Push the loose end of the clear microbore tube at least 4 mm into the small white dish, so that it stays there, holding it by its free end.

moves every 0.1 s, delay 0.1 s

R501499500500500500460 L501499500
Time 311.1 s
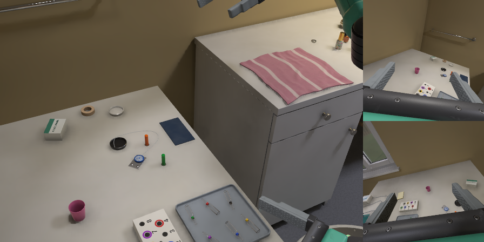C538 R518585462420529447448513585110e624588558 L520616334422507562563500578110e632668272

R497506504501501501460
R491516509503503504460
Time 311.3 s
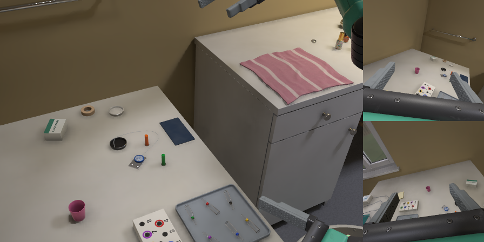C538 R518585462420529447449513585090e624588558 L520616334422507562563500578110e632668272

R484527515504504506460
R479535520505505507460
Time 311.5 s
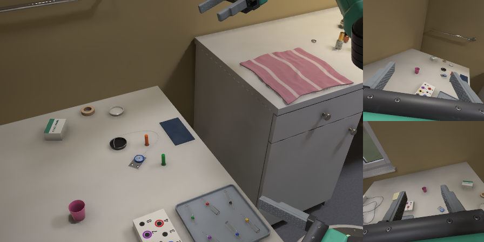C538 R515590465418527450451509586056e625587558 L520616334422507562563500578110e632668272

R477540522505504508460e494521503
R477541521505501509473e493528504
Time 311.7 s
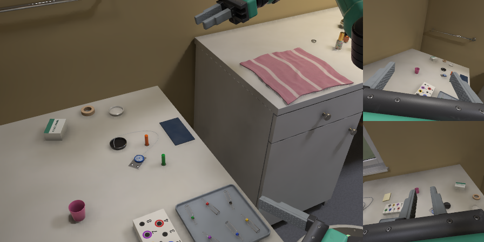C538 R510599470415525454453503588018e625589558 L520616334422507563563500578110e632668272

R478541519505498508500e491526502
R479542518505495507500 L502499499
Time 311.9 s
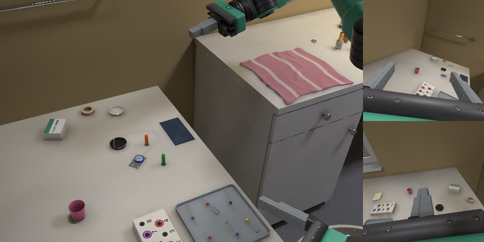C538 R504608475413521455453496588000e624595559 L520616334422507563563500578110e632668272

R480544514504491506500
R481545511504487505500
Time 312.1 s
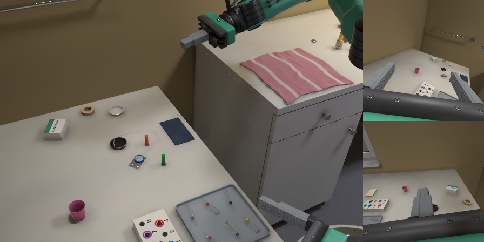C538 R499618478415518451449491585000e622600560 L520616334422507563563500578110e632668272

R482543507504484502500
R483540502504483499500
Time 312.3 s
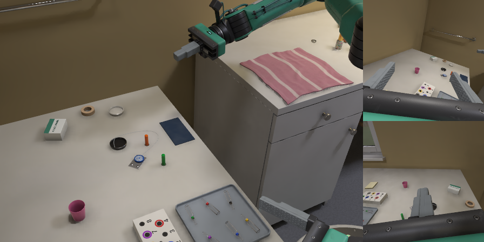C538 R495629481420517442440486579000e618602560 L520616334422507562563500578110e632668272

R482538496505484495500
R480537492506485492500
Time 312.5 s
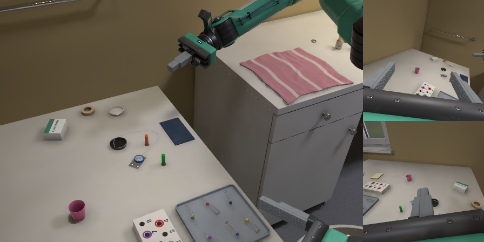C538 R491638481429520433430485570000e611598559 L520616334422507562563500578110e632668272

R478539489507487489500e449500489
R474540487509490487500e452513488
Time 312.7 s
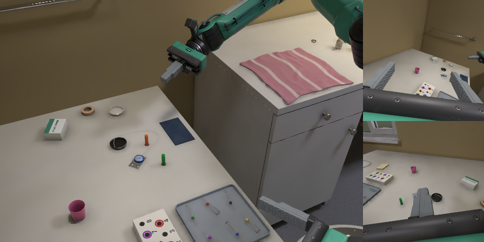C538 R486646479439528426421487561000e600595557 L520616334422507562563500578110e632668272

R472538487511495487500
R473536489511499487500
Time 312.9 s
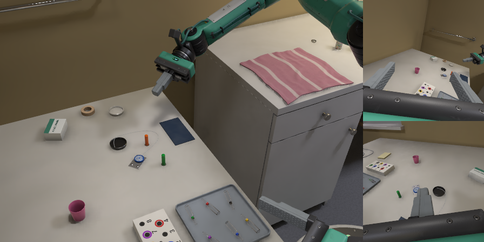C538 R479655476447539425416492554000e589598555 L520616334422507562563500578110e632668272

R473533490511502488500
R470532490512505488500
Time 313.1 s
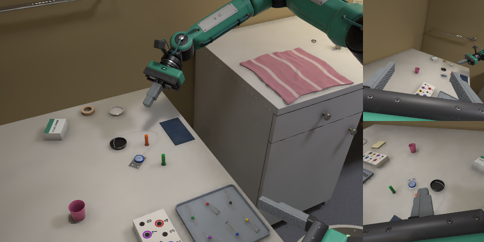C538 R473663473452550428416496553000e581604552 L520616334422507562563500578110e632668272

R470531491513507489500
R474526493512508491500
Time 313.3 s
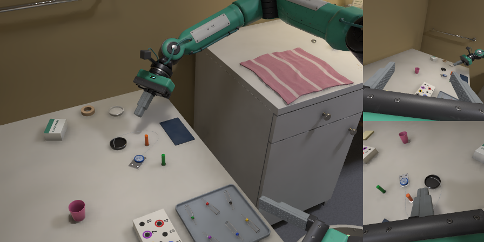C538 R466671471455560434417499556000e574612549 L520616334422507562563500578110e632668272

R479519494510507493500
R486512496507505495500
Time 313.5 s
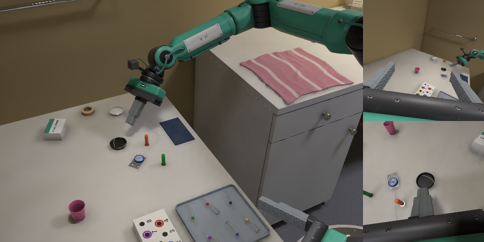C538 R460677470456569442421500561000e567618545 L520616334422507562563500578110e632668272

R493507498504503497500
R498502499
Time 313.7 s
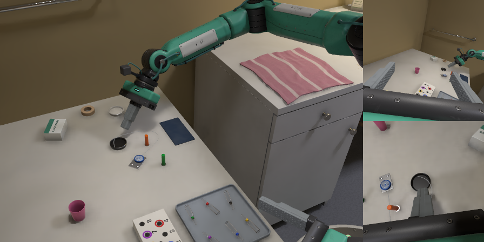C538 R457679469456572447423500563000e563621542 L520616334422507562563500578110e632668272

hold
hold
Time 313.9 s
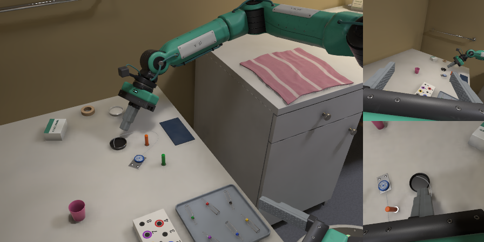C538 R457680469457573447423500564000e562622541 L520616334422507562563500578110e632668272

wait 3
R502498499
hold
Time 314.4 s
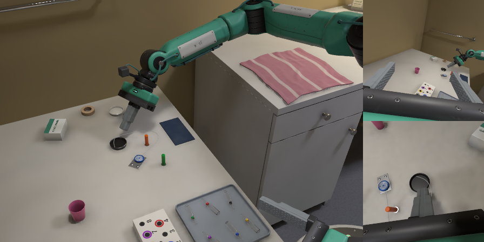C538 R457680469456573447423500564000e562622541 L520616334422507562563500578110e632668272

R502498500
hold
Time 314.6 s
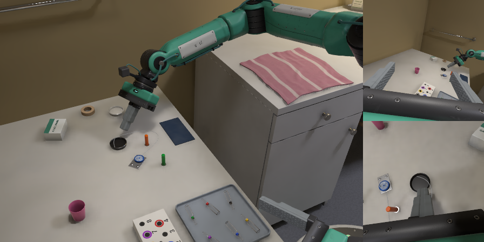C538 R457680469456573447423500564000e562622541 L520616334422507563563500578110e632668272

hold
R498499494
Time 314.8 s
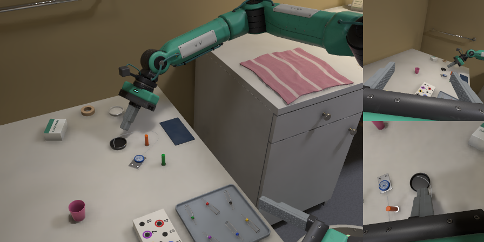C538 R457679469456573447423500564000e562622541 L520616334422507563563500578110e632668272

R494500488
R491502484
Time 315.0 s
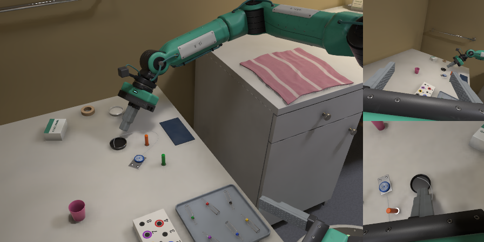C538 R456680467456573447423500564000e562622540 L520615334422507563563500578110e632668272

R490503483
R490504482
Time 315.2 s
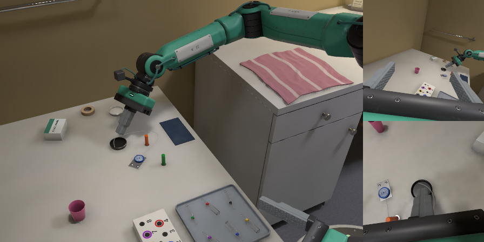C538 R454680464457573447423500564000e559624538 L520616334422507562563500578110e632668272

R491504484
R495504489
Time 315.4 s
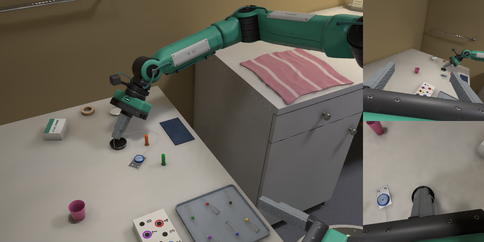C538 R451682460457573447423500564000e556626535 L520616334422507562563500578110e632668272

R499504496
R501505500
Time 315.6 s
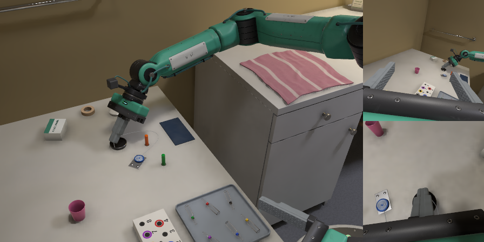C538 R450683458457573447423500564000e554628533 L520616334422507563563500578110e632668272

R501504500
R502502499
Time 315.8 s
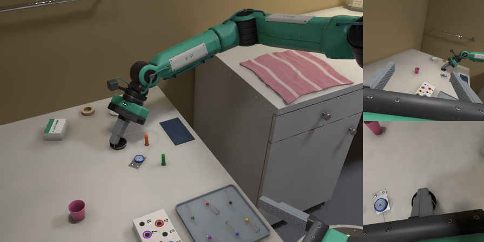C538 R450684459457573447423500564000e554628533 L520616334422507562563500578110e632668272

hold
R504498500
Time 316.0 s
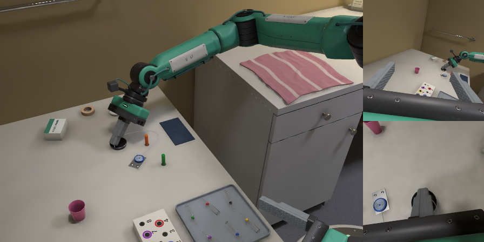C538 R450685458457573447423500564000e554629533 L520616334422507562563500578110e632668272

R505498501
R504499501
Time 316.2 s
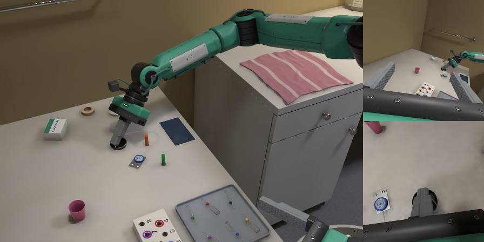C538 R451685458457573447423500564000e555628533 L520616334422507562563500578110e632668272

R502498500501499500500
R501496500501496500500
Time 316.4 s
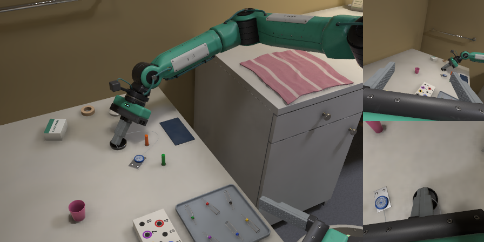C538 R452685459457573447423500564000e555628534 L520616334422507563563500578110e632668272

R501493499500493500536
R501493500500492500500
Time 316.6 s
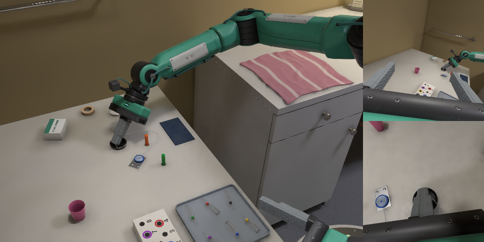C538 R452684459459574446420500561000e555628533 L520616334422507563563500578110e632668272

R501494502500492500500
hold
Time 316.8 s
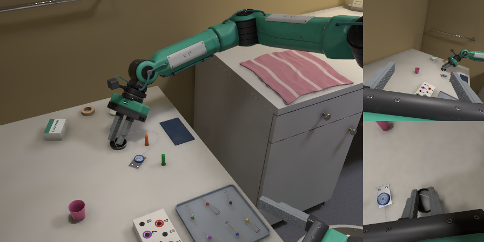C538 R452683459462574444417500555031e554628533 L520616334422507563563500578110e632668272

hold
hold
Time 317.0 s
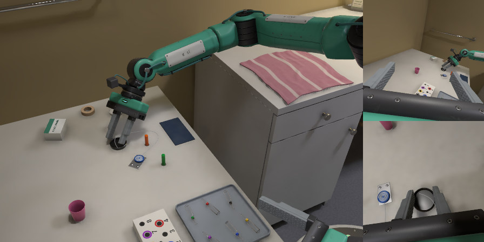C538 R452683459464574443415500553036e554629533 L520616334422507563563500578110e632668272

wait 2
R501498500500499500476
hold
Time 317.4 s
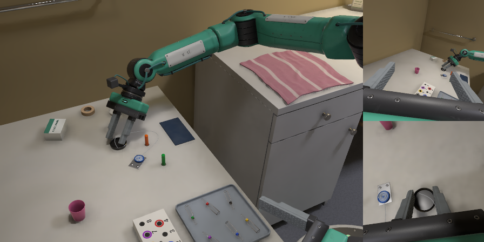C538 R452683459464574443415500553036e554629533 L520616334422507563563500578110e632668272

hold
hold
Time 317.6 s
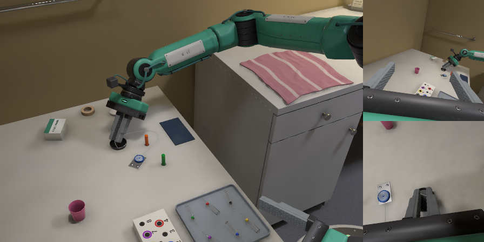C538 R452683459464574442415500553012e554629533 L520616334422507563563500578110e632668272

R501499498
R501502497499500501500
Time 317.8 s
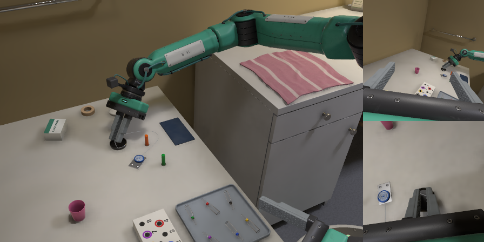C538 R452683459464574442415500553012e554629533 L520616334422507563563500578110e632668272

R501504497
R501504499
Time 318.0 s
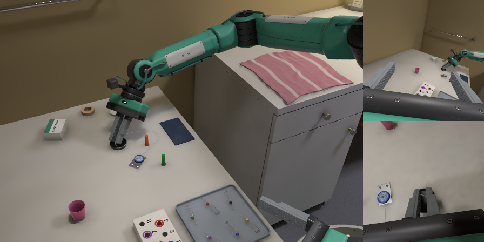C538 R452684459464573442415500553012e554629532 L520616334422507563563500578110e632668272

R501504500
R501503500
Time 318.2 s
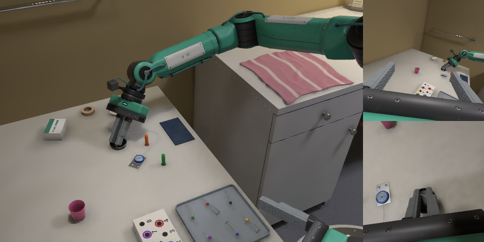C538 R451685459464573442415500553012e554630532 L520616334422507563563500578110e632668272

hold
hold
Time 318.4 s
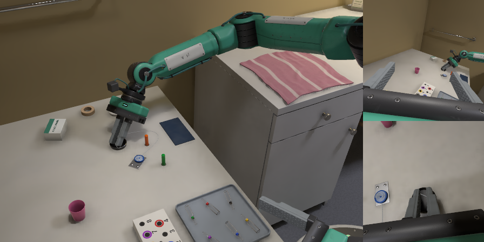C538 R451685459464573442415500553012e554630532 L520616334422507563563500578110e632668272

R501500499
R501500500500500500497
R501500500
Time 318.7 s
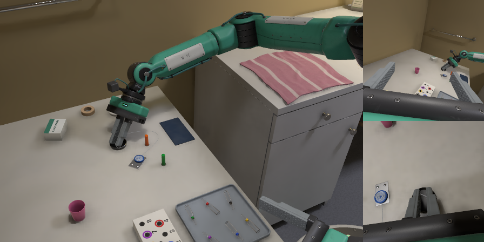C538 R451685459464573442415500553011e554630532 L520616334422507563563500578110e632668272

R501500500500500500497
hold
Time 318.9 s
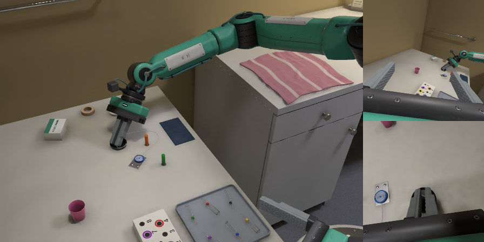C538 R451685459464573442415500553001e554630532 L520616334422507563563500578110e632668272

hold
R501498499
R501495500
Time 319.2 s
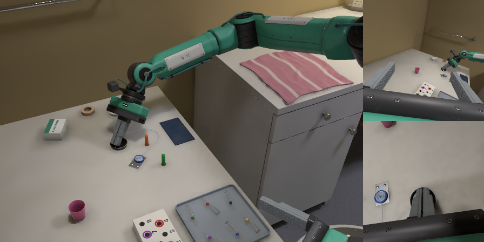C538 R451686459464572441415500553001e554630532 L520616334422507563563500578110e632668272

R502491500
R502488501
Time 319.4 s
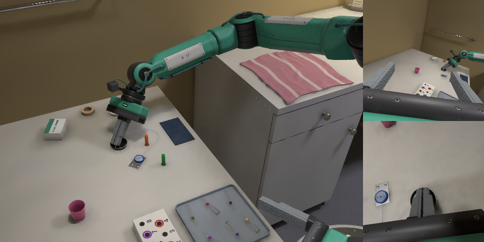C538 R451685459464573442415500553001e554630532 L520616334422507562563500578110e632668272

R502488502e499493501
R502490502
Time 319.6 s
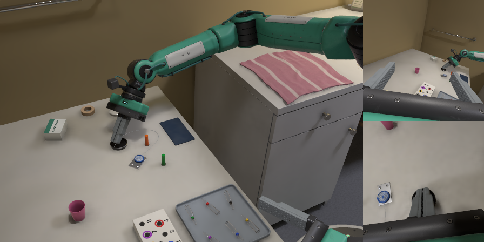C538 R452683459464573442415500553001e554629533 L520616334422507563563500578110e632668272

R502494501
hold
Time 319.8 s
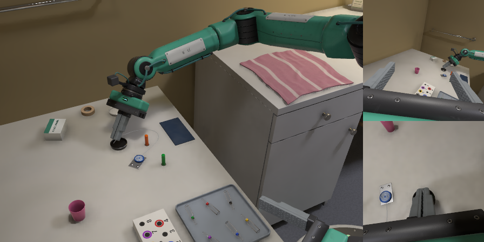C538 R452681459464573442415500553001e554627533 L520615334422507563563500578110e632667272

R501498500
R501498500
R501498501500501500500
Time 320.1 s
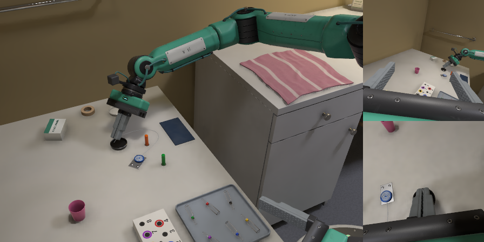C538 R452680460464573442415500553001e555627533 L520616334422507563563500578110e632667272

R502498505500504500500
R502496511500508500500
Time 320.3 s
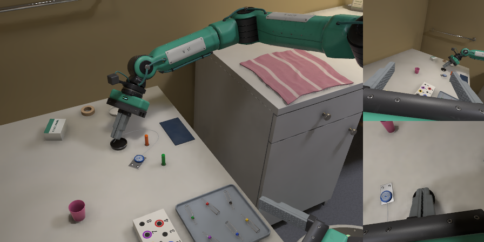C538 R452680460463573442415500553001e555627534 L520616334422507563563500578110e632667272

R501494519500513500500
R501493525500517500500
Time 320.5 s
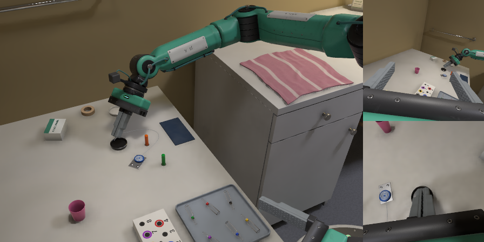C538 R452680462460573444419500558001e556626535 L520616334422507563563500578110e632667272

R502494526500518501500
R502494526500519501500
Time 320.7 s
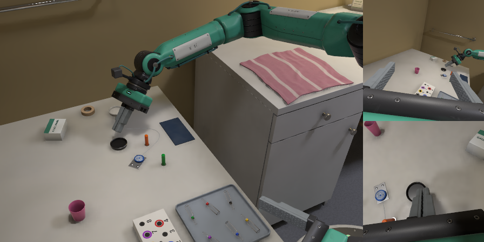C538 R452679468453573449427500568001e560623539 L520616334422507563563500578110e632667272

R501495527500519500500
R501496528500519500500
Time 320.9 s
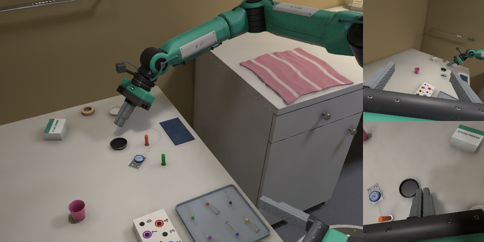C538 R453678474446572457437500578001e563620541 L520616334422507563563500578110e632667272

R502498527500518501500
R502499527500518501500
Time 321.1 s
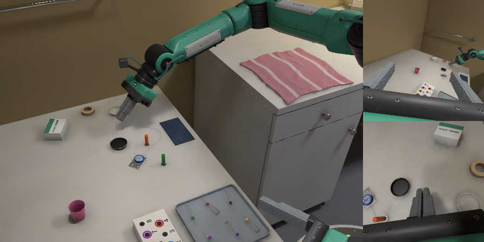C538 R453677480441572465449500586001e565617544 L520616334422507563563500578110e632667272

R503501527500519500500
R503503528500519501500
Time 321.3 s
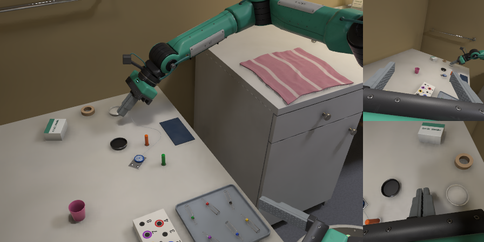C538 R453677486436572473461500592001e568616545 L520616334422507563563500578110e632667272

R502503528501519501500
R502503527500518501500
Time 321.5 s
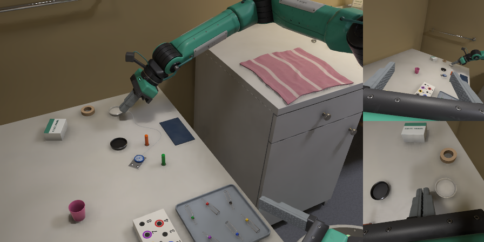C538 R454678493432571483475500597001e570615546 L520616334422507563563500578110e632667272

R502502522500515501500
R502501515500511500500
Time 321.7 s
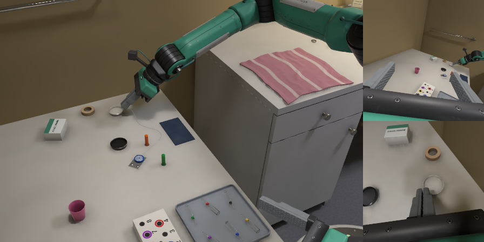C538 R454679499430571492489500599001e571614547 L520616334422507563563500578110e632667272

R502500507500506500500
hold
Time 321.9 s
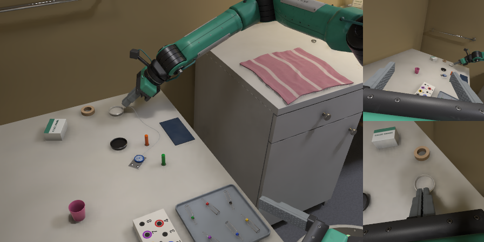C538 R454680502430571498497500600001e571614547 L520616334422507563563500578110e632667272

hold
hold
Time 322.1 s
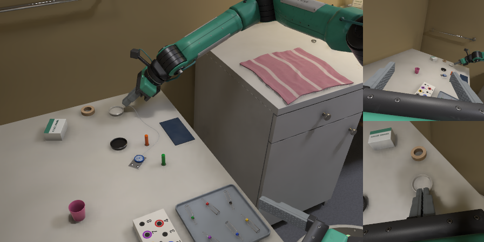C538 R454680503429571500499500600001e571614547 L520616334422507563563500578110e632667272

R498500499
R494502499
R491503499
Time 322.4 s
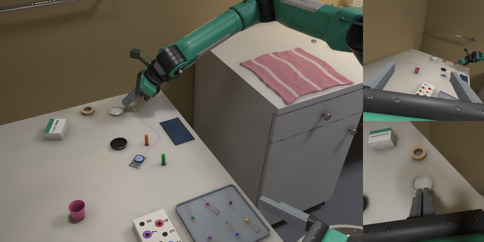C538 R454680503429571500499500600001e571614547 L520616334422507563563500578110e632667272

R489504499
R489505498
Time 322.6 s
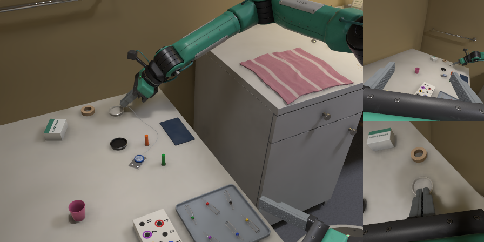C538 R452681503430571500499500600001e569616546 L520616334422507562563500578110e632667272

R489505498
R492505499
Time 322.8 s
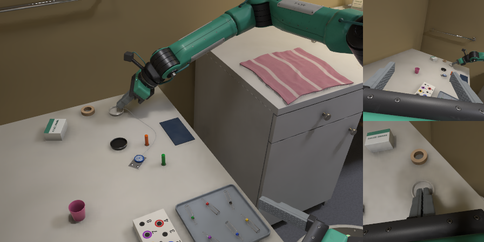C538 R449683503430571500499500600001e567618545 L520616334422507562563500578110e632667272

R496504500
R498503500
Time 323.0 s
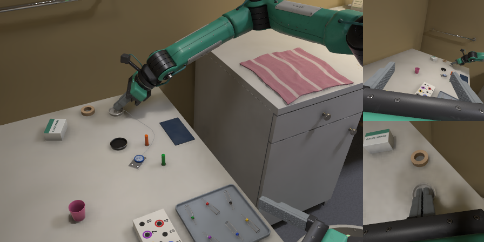C538 R447684502430571499499500600001e566620543 L520616334422507562563500578110e632667272

R499501499
hold
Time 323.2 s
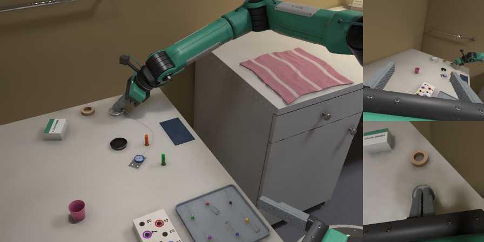C538 R446685502430571500499500600001e565620543 L520616334422507563563500578110e632667272

hold
R501499500500499500511
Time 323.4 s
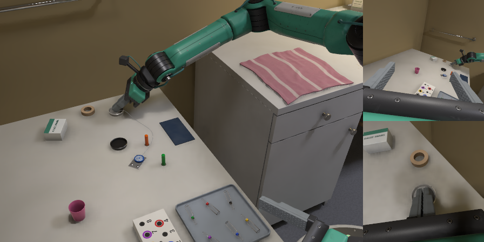C538 R446685502429571500499500600001e565621543 L520616334422507563563500578110e632667272

hold
hold
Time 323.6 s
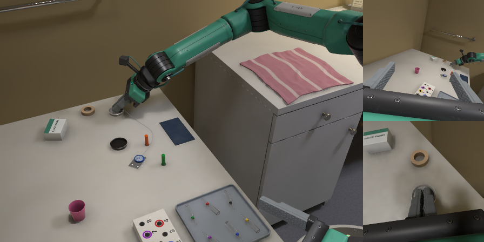C538 R446685502430571499498500600013e565620543 L520616334422507562563500578110e632667272

hold
R501498500
R501496500
R502492499
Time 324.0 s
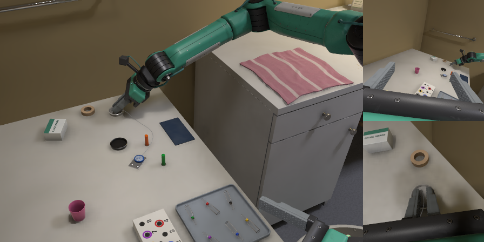C538 R446685502430571499498500600013e565620543 L520616334422507562563500578110e632667272

R502487499
R504483500500500500540
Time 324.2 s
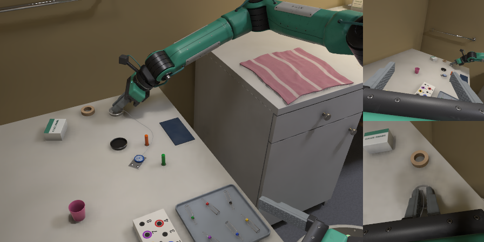C538 R446684502430571499498500600012e565620543 L520616334422507563563500578110e632667272

R507477500500500500540
R511472499500500501538
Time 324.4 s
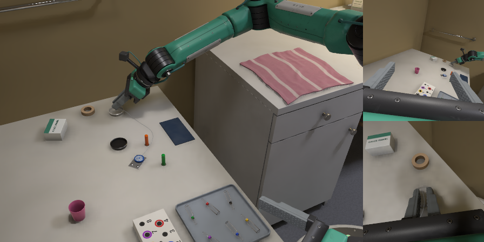C538 R446681502430571499498500600022e566619544 L520616334422507563563500578110e632667272

R514470500
R515472500500500500500
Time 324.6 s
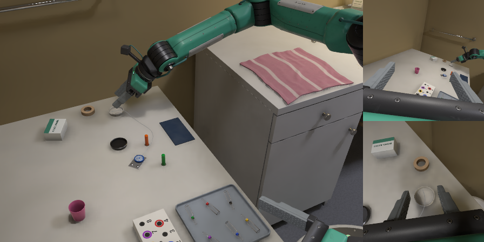C538 R448675502429571499498500600060e568616545 L520616334422507563563500578110e632667272

R513478500
R509485499
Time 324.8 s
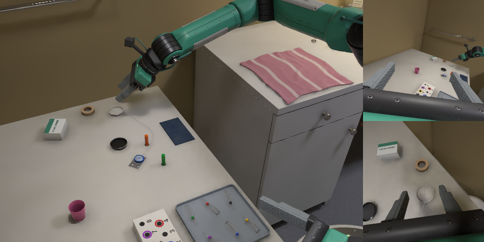C538 R452669503429571499498500600060e571613547 L520615334422507563563500578110e632667272

R505493499
R502497500
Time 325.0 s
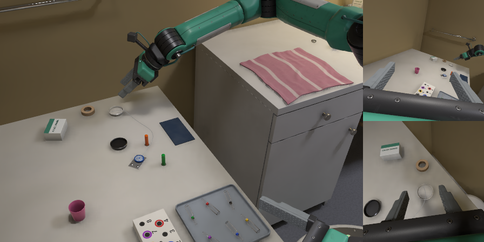C538 R453666502429571499498500600060e572611548 L520616334422507563563500578110e632667272

hold
hold
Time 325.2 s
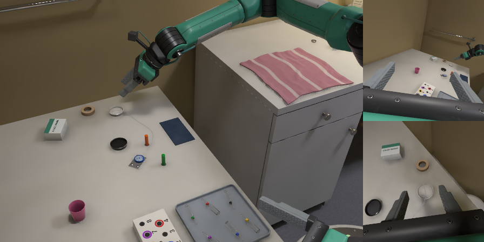C538 R454665502429571499498500600060e573611548 L520616334422507563563500578110e632667272

hold
hold
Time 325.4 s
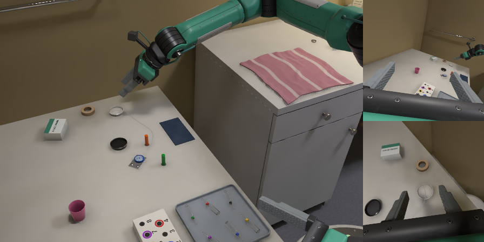C538 R454665503429571499498500600060e573611549 L520616334422507563563500578110e632667272

hold
hold
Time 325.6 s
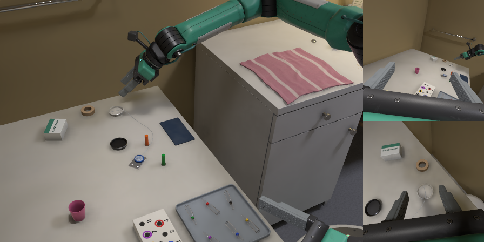C538 R454665503429571499498500600060e573611549 L520616334422507563563500578110e632667272

hold
hold
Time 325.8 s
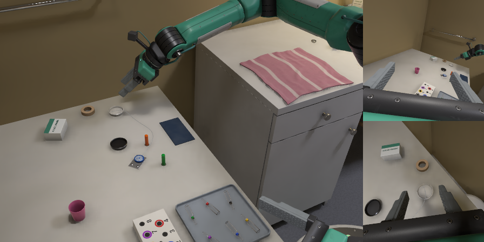C538 R454665503429571499498500600060e573611549 L520616334422507563563500578110e632667272

hold
hold
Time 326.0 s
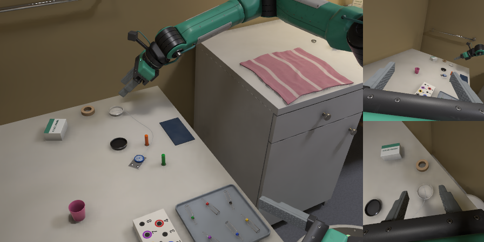C538 R454665503429571499498500600060e573611549 L520616334422507563563500578110e632667272

done
